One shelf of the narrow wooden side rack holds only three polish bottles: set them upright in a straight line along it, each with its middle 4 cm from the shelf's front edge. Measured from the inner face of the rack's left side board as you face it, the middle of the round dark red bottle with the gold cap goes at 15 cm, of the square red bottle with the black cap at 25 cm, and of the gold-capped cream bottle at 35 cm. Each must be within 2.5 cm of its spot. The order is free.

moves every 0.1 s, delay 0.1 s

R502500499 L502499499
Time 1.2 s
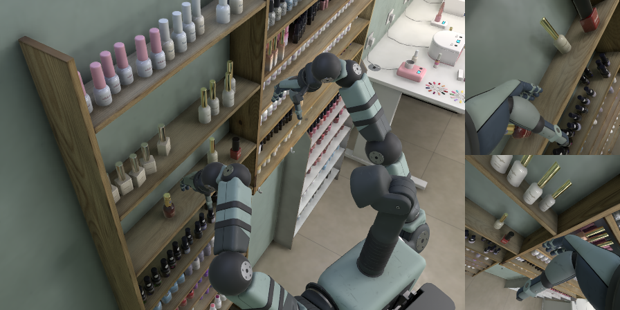C545 R538691489500600500438499578081t513490603i518589604m503590605r489590602e600699457 L478744454500600500562500421081t513510603i518411604m503411605r489410602e501704369

L502499499502500499500t500497501i500503501m500504500r500504500
L503498498504499498500t500493501i500507501m500507500r500507500
L505497497508498495500t500490501i500510501m500510500r500510500
L507496496511498493500t500489500i500510500m500511500r500510500
L507496494513497492500t500489500i500510500m500511500r500511500
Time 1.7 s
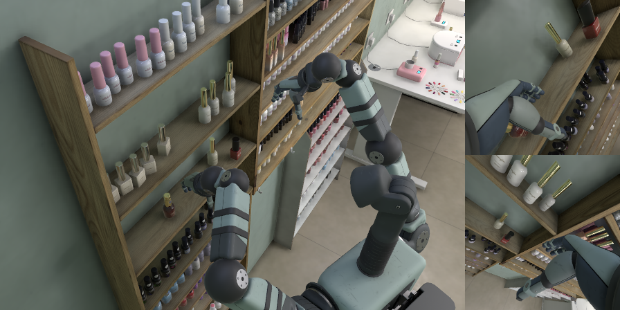C545 R538691489500600500438500578081t513490603i518589604m503590605r489590602e600699456 L480743454506599509563503423070t513502605i518420606m503419605r490419602e498706365

L507497493515497491500t500496500i500502500m500502500r500506500
L508497493515498490500t501480499i500511500m500506500r500506500e478528478
L507496493515498490500t500497500i500502500m500503500r500501500e479530480
R502500501 L506497492515498489500t500498500m500501500r500502500e482530479
L506496492515498489500t499506500i500499500m500501500e483532479
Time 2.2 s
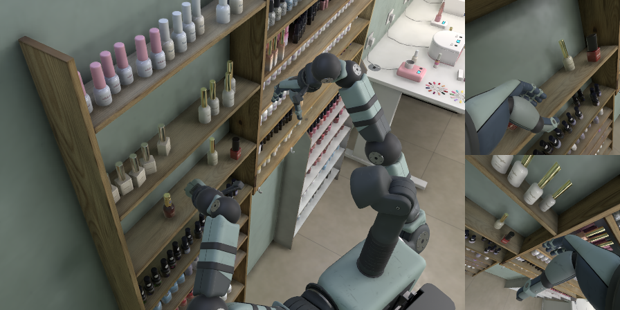C545 R538691489500600500438500578081t513490603i518589604m503590605r489590602e600699457 L483741451523590537568512428045t513487605i518430606m503429605r490428602e489719352

L506496491516498490500e487533479
L505497489515498490500t500502500
L505496488515499490500m500501500
L503496488516499490500
L501497487515499490500
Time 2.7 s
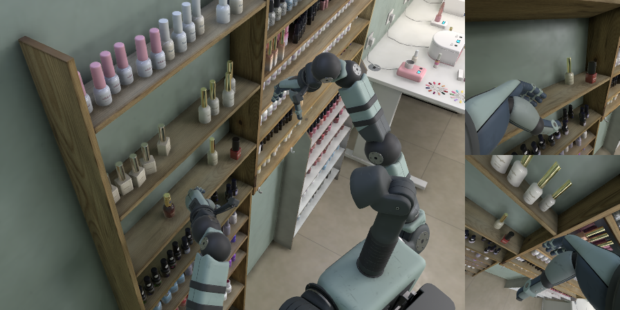C545 R538691489500600500438500578081t513490603i518589604m503590605r489590602e600699457 L486738446537569562574519435049t513491605i518430606m503429605r490429602e483736339

L500497486515500490500
L498496484515499490500
L494496481515498490500
L489496479515496491500
L484497477514493491500
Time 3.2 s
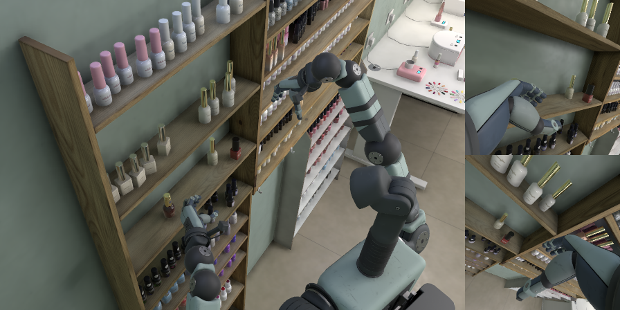C545 R538691489500600500438500578081t513490603i518589604m503590605r489590602e600699457 L483735437546539580580522443049t513491605i518430606m503430605r490429602e484757328

L481496479511489492500e510525487
L479496484507486493500
L480497489504484494500
L483498493503483494500
L485498496502482494500
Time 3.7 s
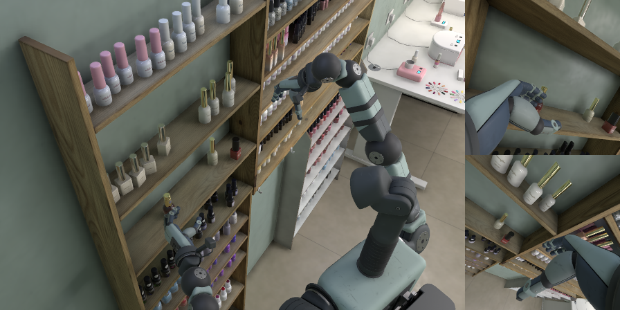C545 R538691489500600500438500578081t513490603i518589604m503590605r489590602e600699457 L471733429528520594593517468049t513491605i518430606m503430605r490429602e488770322

L487498498502482495500
L488498500502482495500
L489498502501483495500
L491498503501483495500
L493499504502484495500
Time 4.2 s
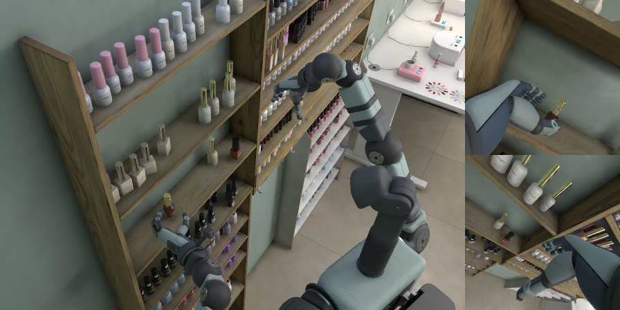C545 R538691489500600500438500578081t513490603i518589604m503590605r489590602e600699457 L462733429497515599600506502049t513491605i518430606m503430605r490429602e485762325

L495499504502487496500
L497498502501491497500
L499498501500495498500
L501499500500498499500
hold
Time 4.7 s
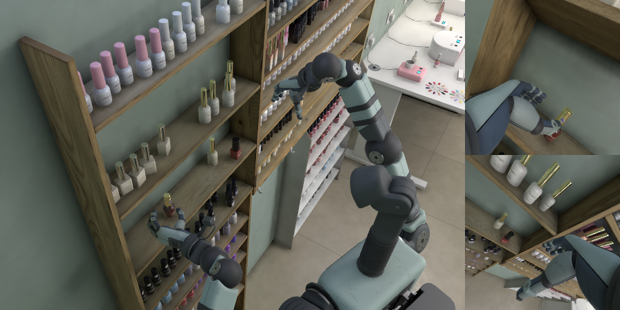C545 R538691490500600500438500578081t513490603i518589604m503590605r489590602e600699457 L459733430481514597598500520049t513491605i518430606m503430605r490429602e482749333

hold
hold
hold
hold
L504498500
hold
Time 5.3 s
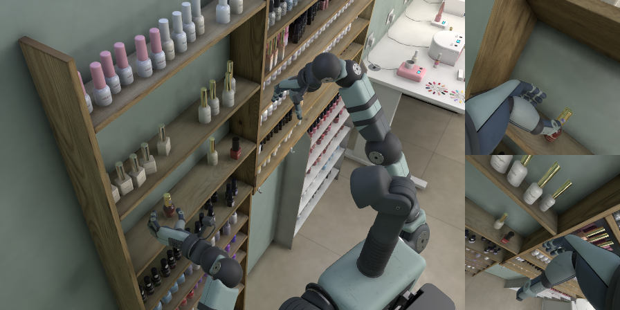C545 R538691489500600500438500578081t513490603i518589604m503590605r489590602e600699457 L459733430480514597598500520049t513491605i518430606m503430605r490429602e482748333

hold
hold
L502499503t500498500i500502500m500503500r500503500
L501500508t500496500i500504500m500505500r500505500
L501502515t500496500i500504500m500505500r500505500
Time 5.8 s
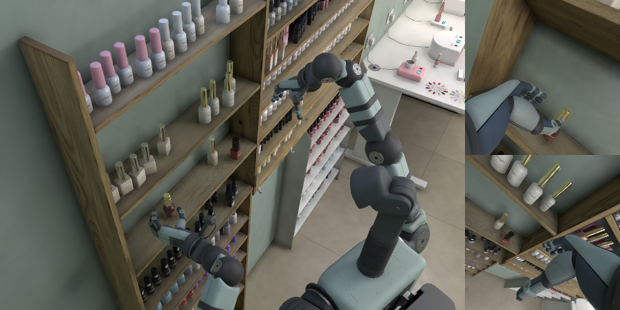C545 R538691489500600500438500578081t513490603i518589604m503590605r489590602e600699457 L459733431480514597598500520047t513491605i518431606m503431605r490431602e482747333

L501502521t500496500i500505500m500505500r500505500
L499502523t500496500i500505500m500505500r500505500
L499502521t500496500i500506500m500505500r500505500
L500502515t500496500i500506500m500505500r500505500
L500501509t500496500i500507500m500505500r500505500
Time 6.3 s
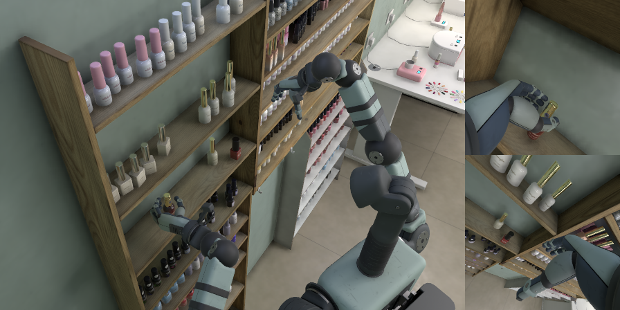C545 R538691490500600500438500578081t513490603i518589604m503590605r489590602e600699457 L458734442480514597598500520033t513485605i518439606m504439605r490439602e480741341

L501499504t500495500i500507500m500505500r500505500
Lt500495500i500507500m500505500r500505500
Lt500495500i500507500m500505500r500505500
Lt500495500i500507500m500505500r500505500
Lt500495500i500507500m500505500r500505500
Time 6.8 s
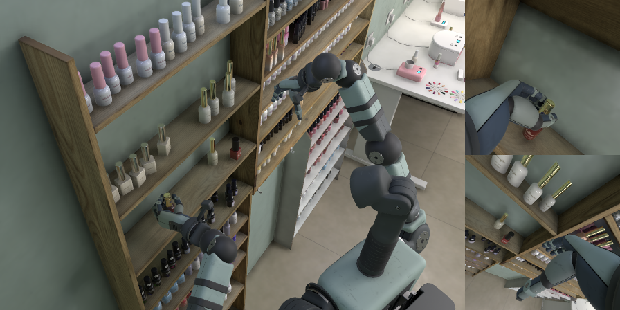C545 R538691489500600501438500578081t513490603i518589604m503590605r489590602e600699457 L457735444480514597598500520017t513478605i518450606m504447606r490446602e480740343

Lt500494500i500508500m500506500r500505500
Lt500499500i500502499m500506500r500505500
Lt500495498i500505498m500501499r500501500
Lt500489497i499507498m500500499r500501499
Lt501484496i499507498m500500499r500502499
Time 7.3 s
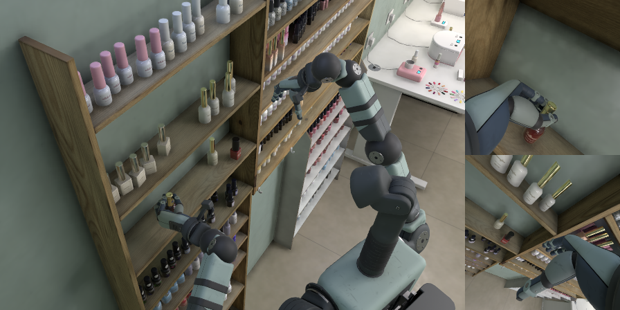C545 R538691489500600500438500578081t513490603i518589604m503590605r489590602e600699457 L457734444480514597598500520013t513479605i518455606m504452605r490452603e480740343

Lt501485497m500502499r500501499
Li500506498r500501500
hold
L502496499
L501490499
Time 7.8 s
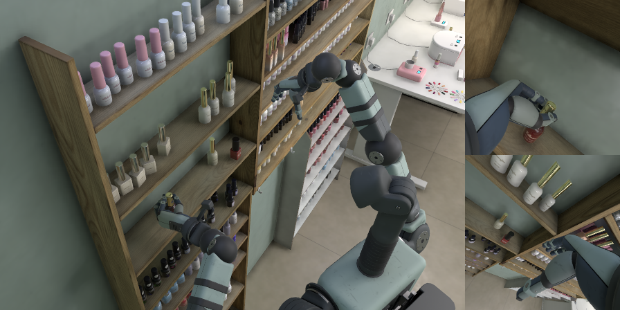C545 R538691489500600500438500578081t513490603i518589604m503590605r489590602e600699457 L457734444480514597598500520012t513478605i518454606m503452605r489452602e480740343

L499488494500500501500
L496489486499500501500
L492493479499500501500
L490498474498500502500
L492503477
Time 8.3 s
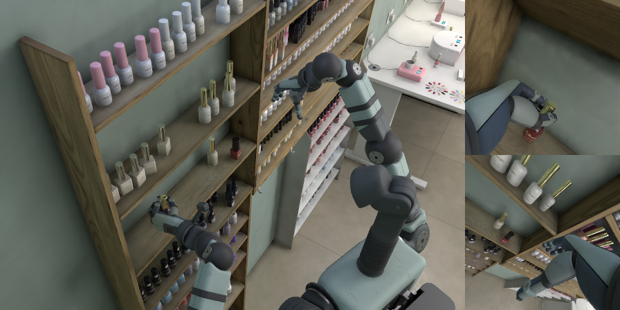C545 R538691489500600500438500578081t513490603i518589604m503590605r489590602e600699457 L454730437480515597598502520012t513478605i518455606m503452605r489451602e481743338

L495508486499500501500
L499509495
L502508499
L502505500
L502501500
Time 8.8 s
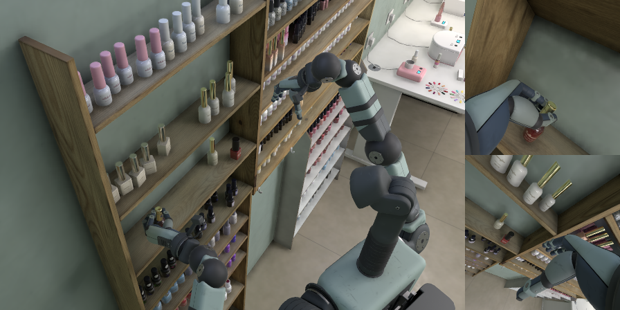C545 R538691490500600500438500578081t513490603i518589604m503590605r489590602e600699457 L451734432480516597598503520012t513478605i518455606m503453605r489452602e482751332

hold
hold
hold
Lt501487497m500501500r500502499
Lt500494499i500503499m500501500r500501500
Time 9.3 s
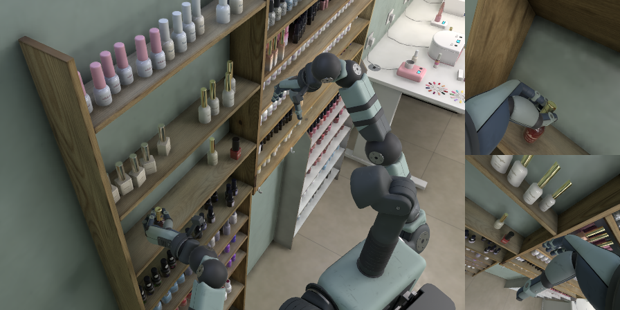C545 R538691489500600500438500578081t513490603i518589604m503590605r489590602e600699457 L451734432480516597598503520012t513478606i518455606m503453605r489452602e482752332

L503500501t499500500i500499500m500500499r500499500
Lt500501500m500499500
L503500500m500498500r500498500
L504500500t500500499i500498500r500498500
Lt499500500i500496501m500498500r500498500
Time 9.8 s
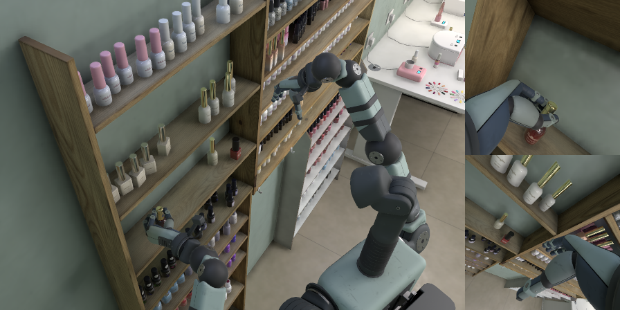C545 R538691489500600500438500578081t513490603i518589604m503590605r489590602e600699457 L452735432480516597598503520016t514482606i518455606m503451605r489451602e482751332

Lt499503499i500492500m500495500r500495500
Lt498504499i500487499m500491500r500492500
Lt499506499i500483499m500489500r500490500
Lt499507499i500485499m500488500r500489500
Lt500508500i500488500m500489501r500489500
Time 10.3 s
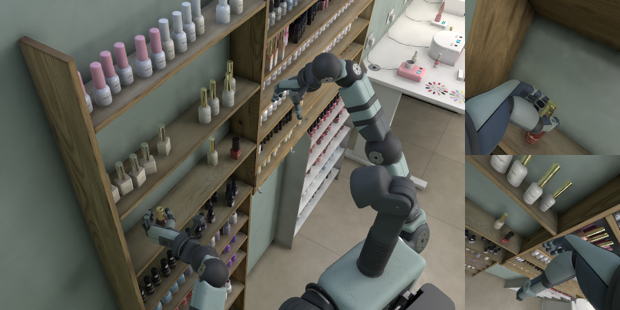C545 R538691489500600500438500578081t513490603i518589604m503590605r489590602e600699457 L452735432480517597598503520034t513487605i518440606m503441605r489441602e482751332

Lt500509500i500491499m500489500r500489500
Lt500508500i500492500m500492500r500491500
Lt500504500i500495500m500495500
L502496499t500501500
L503489497t500498500
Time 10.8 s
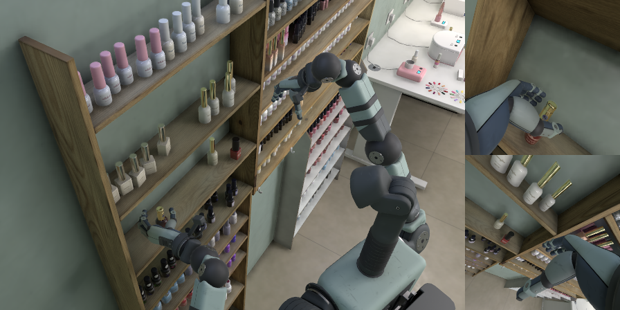C545 R538691489500600500438500578081t513490603i518589604m503590605r489590602e600699457 L452735432480517597598503520057t512497605i518427606m503428605r489427602e482751332

L505480495500501500500
L510469496500503500500
L516465501500504500500
L523470512501503500500
L528480525
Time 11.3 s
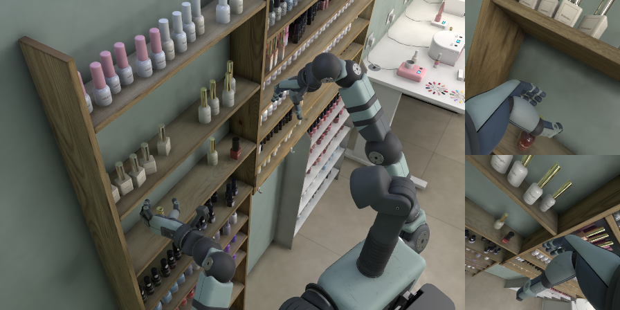C545 R538691489500600500438500578081t513490603i518589604m503590605r489590602e600699457 L457721431484516597599503516056t512495605i518427606m503427605r489426602e483745334

L533492537501499500500
L534503543501498499500e510452540
L534511545501497499500e521446544
L534514544502495500500e534442549
L534515542502495500500e544446554
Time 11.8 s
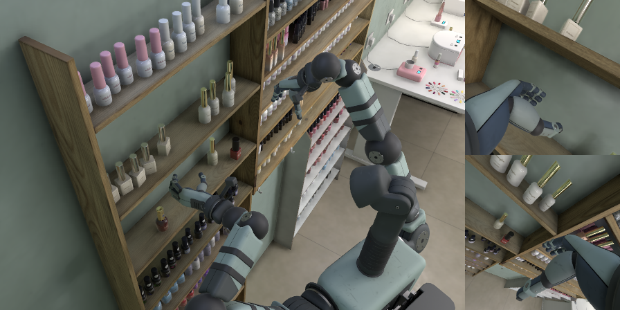C545 R538691490500600500438500578081t513490603i518589604m503590605r489590602e600699457 L473722453481515597598501519056t512495605i518427606m503427605r489426602e488719352

L535515542501496500500e552454557
L536516541500497499500e559464558
L537515540500497499500e563475555
L539513539e565486551
L539511536501499500500e559496543
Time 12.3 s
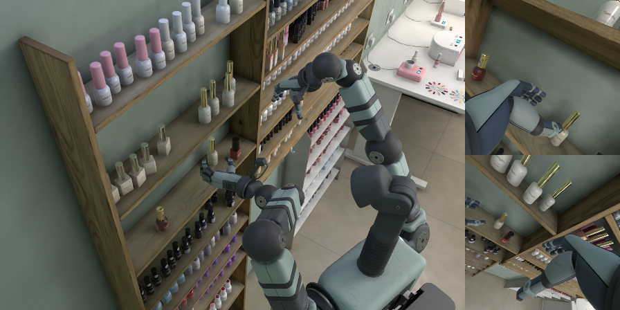C545 R538691490500600500438500578081t513490603i518589604m503590605r489590602e600699457 L491731476473515595596500527056t512495605i518427606m503427605r489426602e518696383

L537507530e545503536
L531504523
L522502514
L513501507
L506500502500500500500
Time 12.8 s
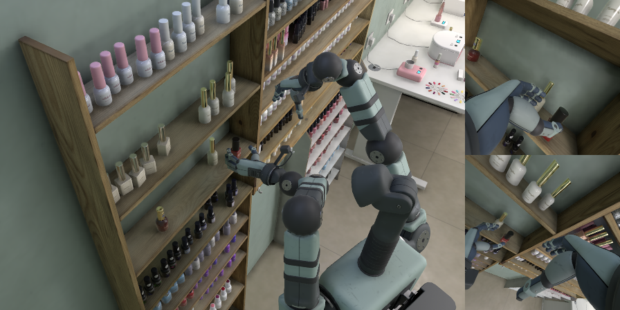C545 R539691490500600500438500578081t513490603i518589604m503590605r489590602e600699457 L508734490473514595596500528056t512495605i518427606m503427605r489426602e540697400

L502499499
hold
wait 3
L499500498
L498500497
hold
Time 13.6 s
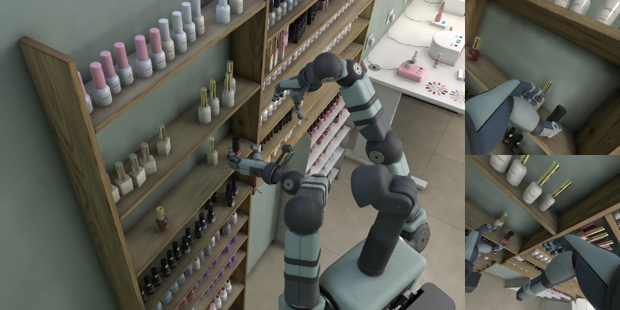C545 R539691490500600500438500578081t513490603i518589604m503590605r489590602e600699457 L508734490473514595596500528056t512495605i518427606m503427605r489426602e541697401

hold
hold
L500500501t500498500i500501500m500502500r500502500
L498501505t500495500i500504500m500505500r500505500
L496502512m500505500
L494504516t500495500i500504500m500505500r500505500
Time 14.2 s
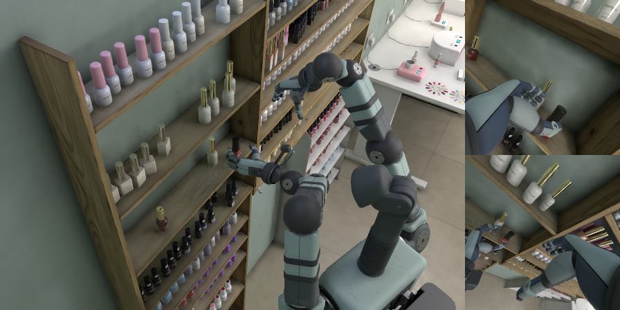C545 R539691490500600500438500578081t513490603i518589604m503590605r489590602e600699457 L507734491473514595596500528052t513493605i518428606m503429605r489429602e541697402

L494504518t500496500i500505500m500505500r500505500
L494503517t500496500m500505500r500505500
L496502513500499500500t500496500i500505500m500505500r500505500
L498501507t500496500i500505500m500505500r500505500
L499500502500500500500t500496500i500506500m500505500r500505500
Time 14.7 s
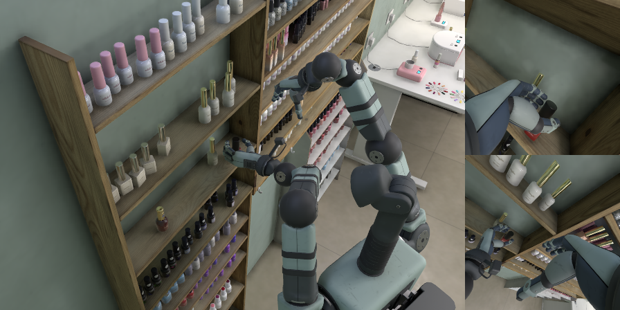C545 R538691490500600500438500578081t513490603i518589604m503590605r489590602e600699457 L504736501472514595596500528038t513487605i518435606m503437605r489436602e540701409

Lt500496500i500506500m500505500r500506500
Lt500496500i500506500m500505500r500506500
Lt500495500i500506500m500506500r500506500
Lt500495500i500506500m500506500r500506500
Lt500495500i500506500m500506500r500506500
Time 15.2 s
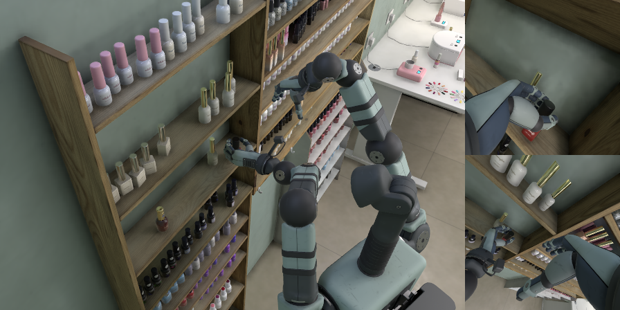C545 R539691490500600500438500578081t513490603i518589604m503590605r489590602e600699457 L504736502472514595596500528024t513481605i518444606m503445606r489445602e540702410

Lt499500500i500506500m500506500r500501500
Li500507499m500500499
Lt500499499i500507499
Lt500493499i500502499m500503499r500502499
L501499498t501487497i499503498m500505499
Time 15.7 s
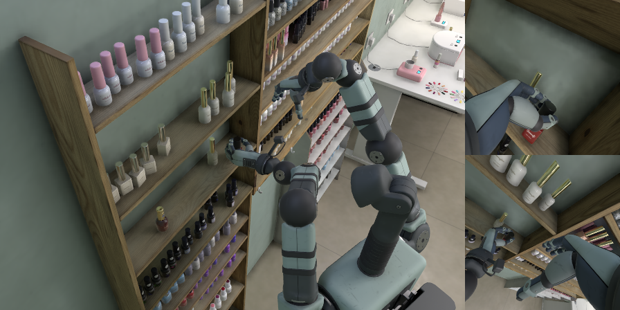C545 R539691490500600500438500578081t513490603i518589604m503590605r489590602e600699457 L504736502472514595596500528019t512482605i518452606m503449605r489448603e540702410

L500493498t501486497i499504498
L499488495t501488498
L495489487t500490498i500506498
L490492478500499500500m500505498
L484495467499498500500
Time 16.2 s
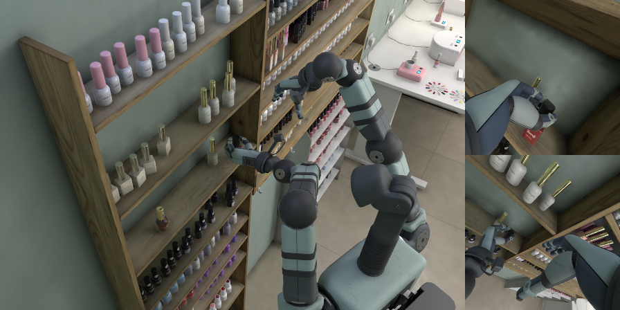C545 R539691490500600500438500578081t513490603i518589604m503590605r489590602e600699457 L503733500472514595596500528016t513479605i518451605m503450606r489449602e539700406

L480498459499498501500
L476499456499498501500
L473499456499498501500
L470499457499498501500
L468499459499497500500
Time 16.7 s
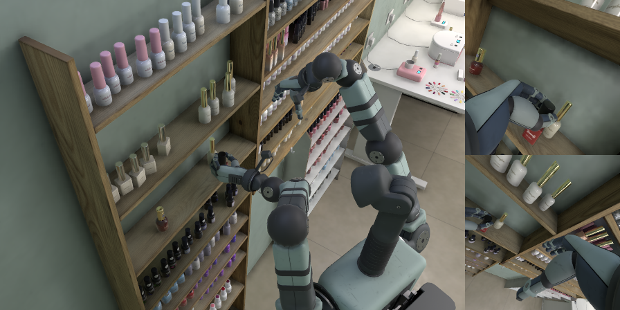C545 R539691490500600500438500578081t513490603i518589604m503590605r489590602e600699457 L491732478468515594595502532016t513479605i518451605m503450606r489449602e530694390

L465499462499497500500
L464500465499498501500
L467500470499498501500e469510468
L472501475e470514472
L482505483e478511483
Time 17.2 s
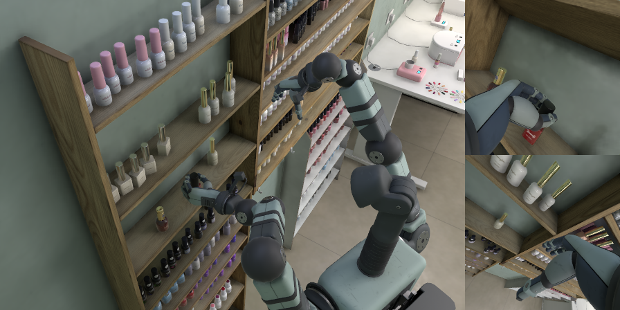C545 R538691489500600500438500578081t513490603i518589604m503590605r489590602e600699457 L471732458464517592593503535016t513479605i518451605m503450606r489449602e515696370

L492509491e488506496
L499509497e495503503
L502506500e498502505
L502502500e499501504
Le499501502
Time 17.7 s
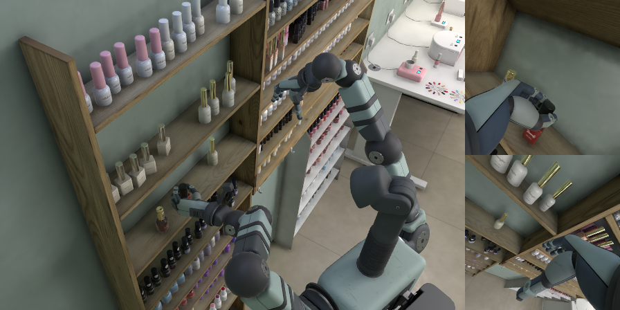C545 R538691490500600500438500578081t513490603i518589604m503590605r489590602e600699457 L466736453464517592593503536016t513479605i518451605m503450606r489449602e509699365

hold
hold
hold
L502500500t499492498i499504499m501504498
L503500500t500497500i500501500m500501500
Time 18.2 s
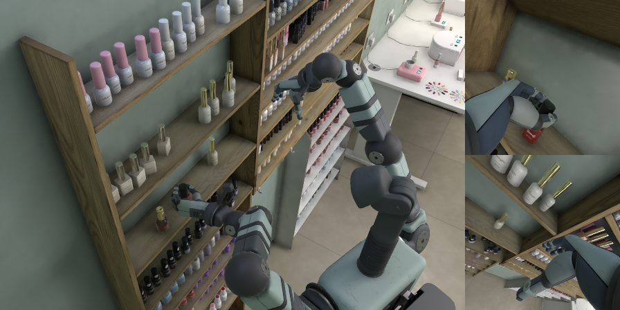C545 R538691489500600500438500578081t513490603i518589604m503590605r489590602e600699457 L466736453464517592593503536016t513479605i518451605m503450606r489449602e509699365

Lt500501500i500499500m500499500r500499500
L503499500
Li500499500m500499500r500498500
L502499500t500501500i500499500m500499500
L502499500t500503500i500497500m500497500r500497500
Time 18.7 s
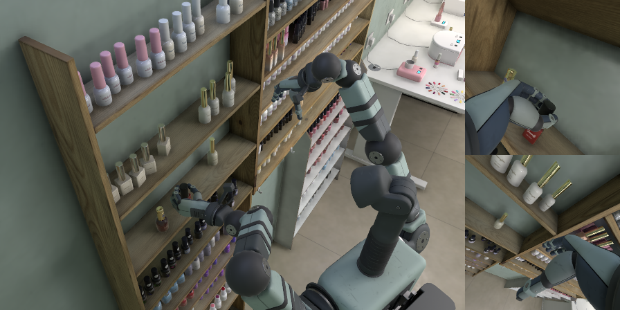C545 R538691489500600500438500578081t513490603i518589604m503590605r489590602e600699457 L466736453464517592593503536019t513481605i518449606m503449606r489447602e509699366

Lt500506500i500492500m500492500r500492500
Lt500508500i500488500m500488500r500489500
Lt499509500i500487500m500487500r500489500
Lt499508500i500489500m500490500r500491500
Lt500504500
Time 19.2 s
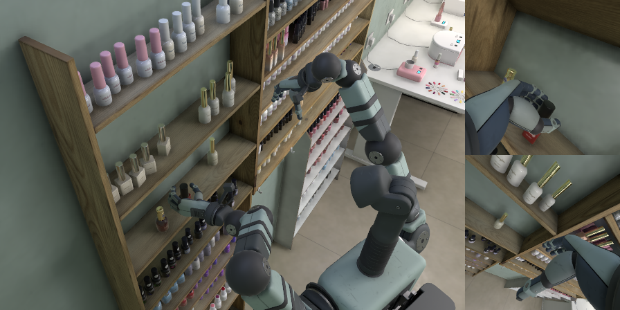C545 R538691489500600500438500578081t513490603i518589604m503590605r489590602e600699457 L466736453464517592593503536042t513490605i518436606m503435606r489435602e510699366

L502499500t500501500
L503499500t500498500
hold
hold
hold
L503495496
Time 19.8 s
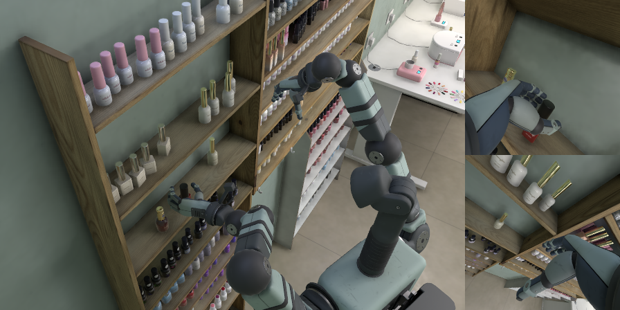C545 R538691489500600500438500578081t513490603i518589604m503590605r489590602e600699457 L467736454464517592593503536047t513491605i518431606m503431606r489431602e510699366

L504488493e494504489
L505478490e483511481
L505471489500501500500e479516478
L507468495501503499500e483514482
L511470504501506499500e490509490
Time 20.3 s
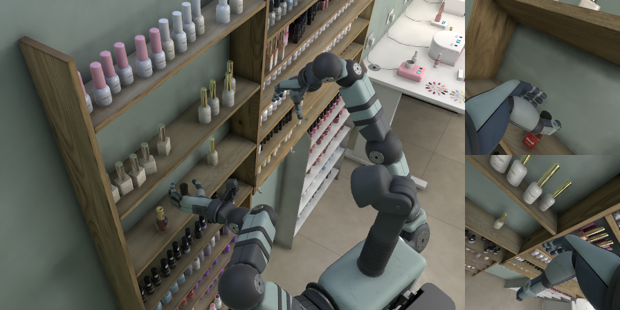C545 R538691489500600500438500578081t513490603i518589604m503590605r489590602e600699457 L468727450465517592594503535047t513491605i518431606m503431606r489431602e505703358

L517480517501508500500e497502501
L523491527501509500500e501497512
L527502533501509499500e503495522
L527511536501509499500
L524517537501508500500
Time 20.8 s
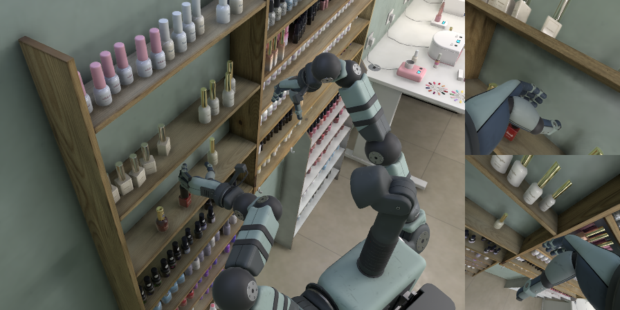C545 R538691489500600500438500578081t513490603i518589604m503590605r489590602e600699457 L478719461479516597598501521047t513491605i518431606m503431606r489431602e503703360

L521519536502506500500
L515517531501504500500
L509514527500502500500
L504510519
L501505511
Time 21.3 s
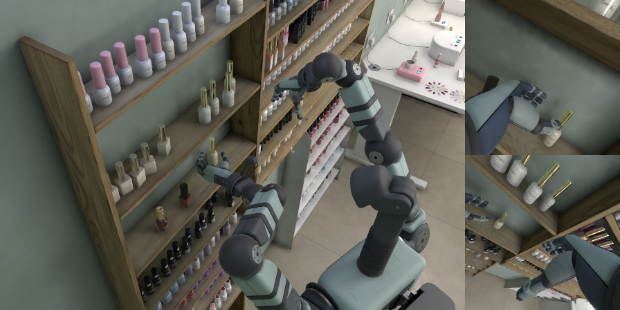C545 R538691490500600500438500578081t513490603i518589604m503590605r489590602e600699457 L487729480488514598599500512047t513491605i518431606m503431606r489431602e506702379

L500501504
L501500500
hold
hold
L501500503t500499500i500502500m500503500r500502500
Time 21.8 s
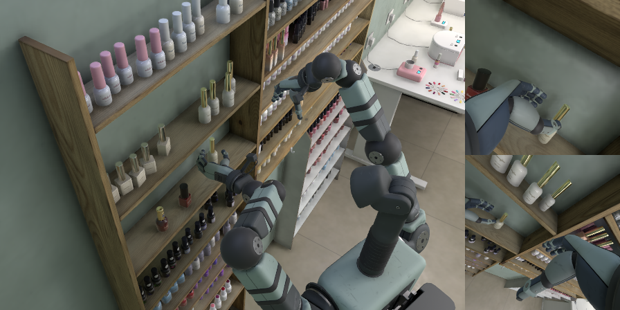C545 R538691489500600500438500578081t513490603i518589604m503590605r489590602e600699457 L487731483489514598599500512047t513491605i518431606m503431606r489431602e506702382

L500500507t500496500i500505500m500506500r500505500
L500501512
L499502517t500495500i500505500m500506500r500505500
L499503520t500495500i500506500m500506500r500505500
L499503519i500506500m500506500r500505500
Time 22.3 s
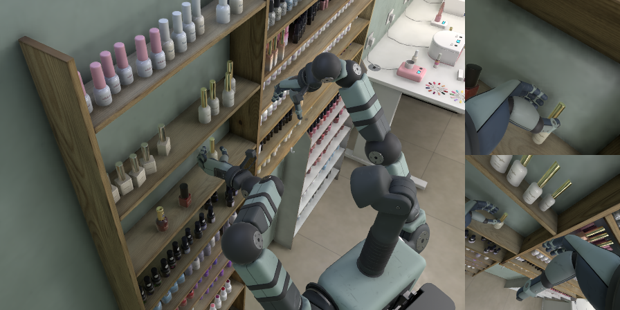C545 R538691489500600500438500578081t513490603i518589604m503590605r489590602e600699457 L487731489489514598599500511038t513487605i518436606m503437606r489436602e507703387

L500501513t500495500i500506500m500506500r500505500
L501500507t500495500i500506500m500506500r500505500
L501499503t500494500i500506500m500506500r500505500
L501499500t500494500i500506500m500507500r500505500
Lt500494499i500506499m500507499r500505500
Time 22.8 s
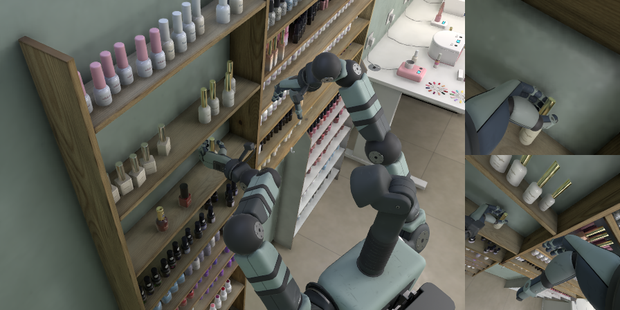C545 R538691490500600500438500578081t513490603i518589604m503590605r489590602e600699457 L486732496489514598599500511021t513480605i518446606m503447606r489444602e508704393

Lt500494499i500507499m500507499r500505500
Lt500495500i500506500m500506500r500505500
Lt500501500m500501500r500505500
Li500505500r500505500
Lt500494498i499502499m501503498r500507500
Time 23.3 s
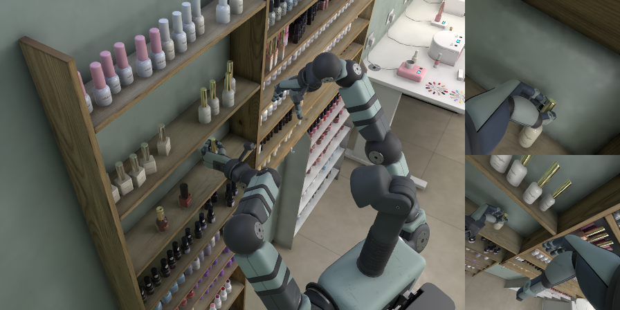C545 R538691490500600500438500578081t513490603i518589604m503590605r489590602e600699457 L486732496489514598599500511009t513475605i518454606m503454606r489452602e508704393

Lt500488497i499502498m501505498r500507500
Lt501487497i499502498r501502499
Li500503499r501503499
Lt499491498i500505499
Li500505498r500502499
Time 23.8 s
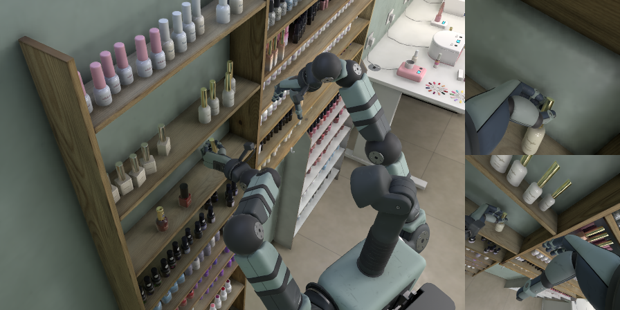C545 R538691490500600500438500578081t513490603i518589604m503590605r489590602e600699457 L486732496489514598599500511006t514473604i517454605m504455605r489456603e508704393

L501496499t498491498
L501491498500499500500
L500488492500496500500
L499489484500492500500
L497493475499489501500
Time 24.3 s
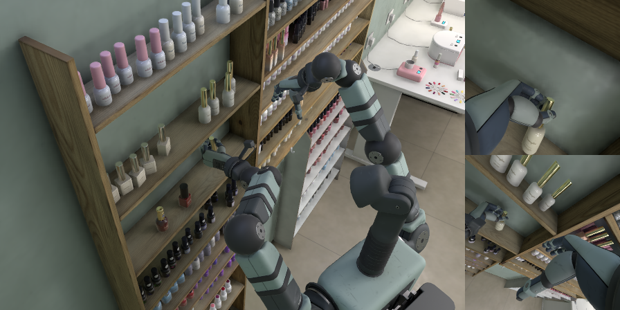C545 R538691490500600500438500578081t513490603i518589604m503590605r489590602e600699457 L485729494486515598599500514006t514473605i518455605m504456605r489456603e509703392

L495497467498486501500e518489498
L494499464499485501500e527486497
L494499467499486502500e532487498
L495503476499489501500e529491501
L498508486499493500500t497491497i500503499r501502499e522495505
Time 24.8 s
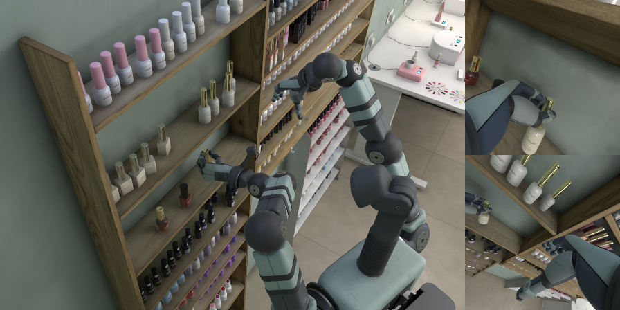C545 R538691489500600500438500578081t513490603i518589604m503590605r489590602e600699457 L481728478462516591592503538006t514473605i518455605m504456605r489456603e521697389

L499510494e516498507
L500508498500499500500e510499506
L501505499e505500505
hold
hold
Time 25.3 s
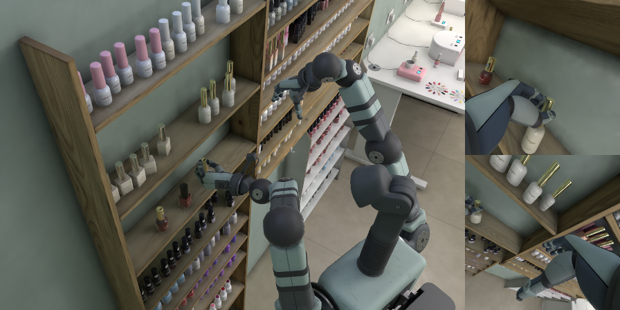C545 R538691490500600500438500578081t513490603i518589604m503590605r489590602e600699457 L480732474456517588590503544006t513473605i518455605m504456605r489456603e529695391

L503500499t498494498i500502499m500502499r500502499
L504500500t500498500i500501500m500501500r500501500
L504500501t500501500i500499500m500499500r500499500
L504500501
L504499501i500499500m500499500r500499500
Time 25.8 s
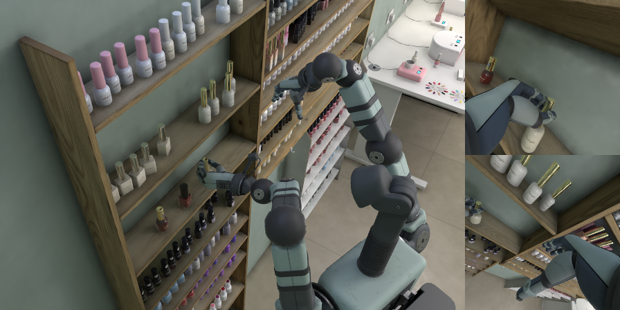C545 R538691490500600500438500578081t513490603i518589604m503590605r489590602e600699457 L481732474456517588590503544008t514475605i518454605m504455606r489455603e530695392

L503499500t499500500i500498500m500499500r500499500
L502499500t500503500i500496500m500497500r500497500
L502499499t499507499i500491500m500491499r500490499
L503497496t499509499i500488500m500487499r501488499
L505493492t499510500i500487501m500486500r501487499
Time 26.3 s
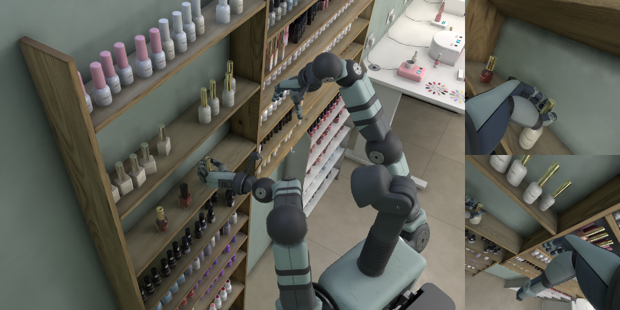C545 R538691490500600500438500578081t513490603i518589604m503590605r489590602e600699457 L482732475456517588590503544016t513478605i518449605m504451605r489450603e531695393

L508488486t500510500i500488500m500487500r500489500
L510484481t500509500i500490500m500489500r500488500
L511480481t500505500
L511479485t500502500e493498483
R501500499 L511478491t500499500e487501489
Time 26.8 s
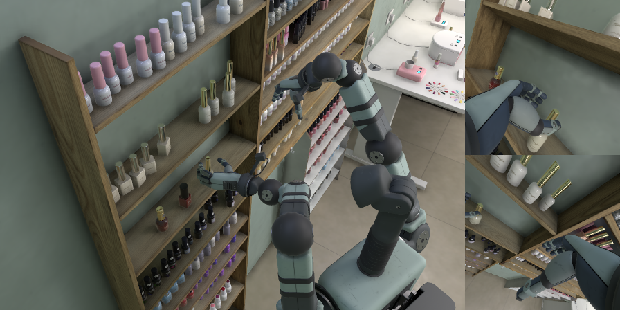C545 R539691489500600500438500578081t513490603i518589604m503590605r489590602e600699457 L486725468456517588590503544048t512492604i518432605m504431605r490431602e533692383

L509479496e491501494
L507483500e497500498
L506488502e500500501
L505493501
hold
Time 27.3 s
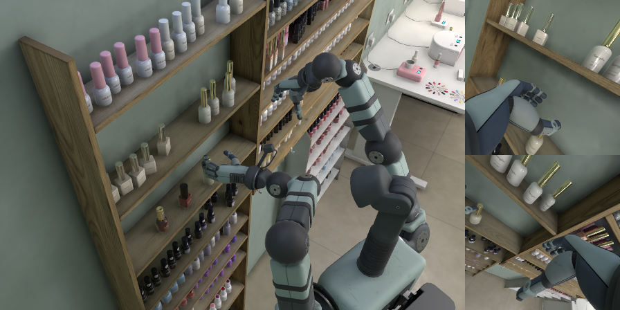C545 R538691490500600500438500578081t513490603i518589604m503590605r489590602e600699457 L490716466456517588590503544048t512491604i518431605m504430605r490430602e530692379

hold
hold
L500500499
hold
L500500499
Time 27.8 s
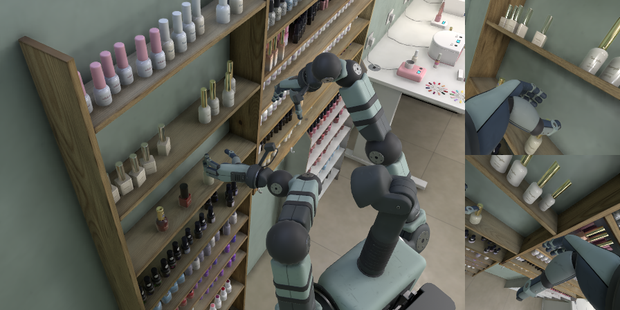C545 R538691490500600500438500578081t513490603i518589604m503590605r489590602e600699457 L491715466456517588590503544048t512491604i518431605m504430605r490430602e530692379

hold
hold
hold
hold
hold
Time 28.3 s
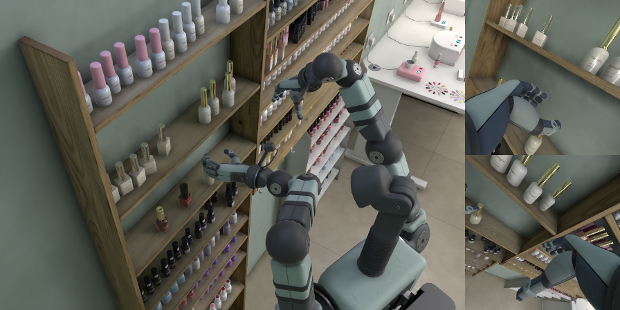C545 R538691490500600500438500578081t513490603i518589604m503590605r489590602e600699457 L491715466456517588590503544048t512491604i518431605m504430605r490430602e530692379

hold
hold
hold
hold
hold
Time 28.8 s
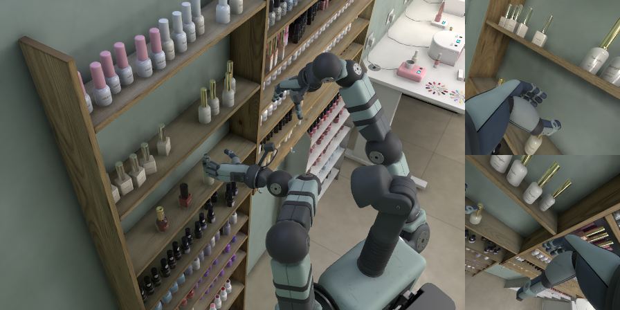C545 R538691490500600500438500578081t513490603i518589604m503590605r489590602e600699457 L491715466456517588590503544048t512491604i518431605m504430605r490430602e530692379

done
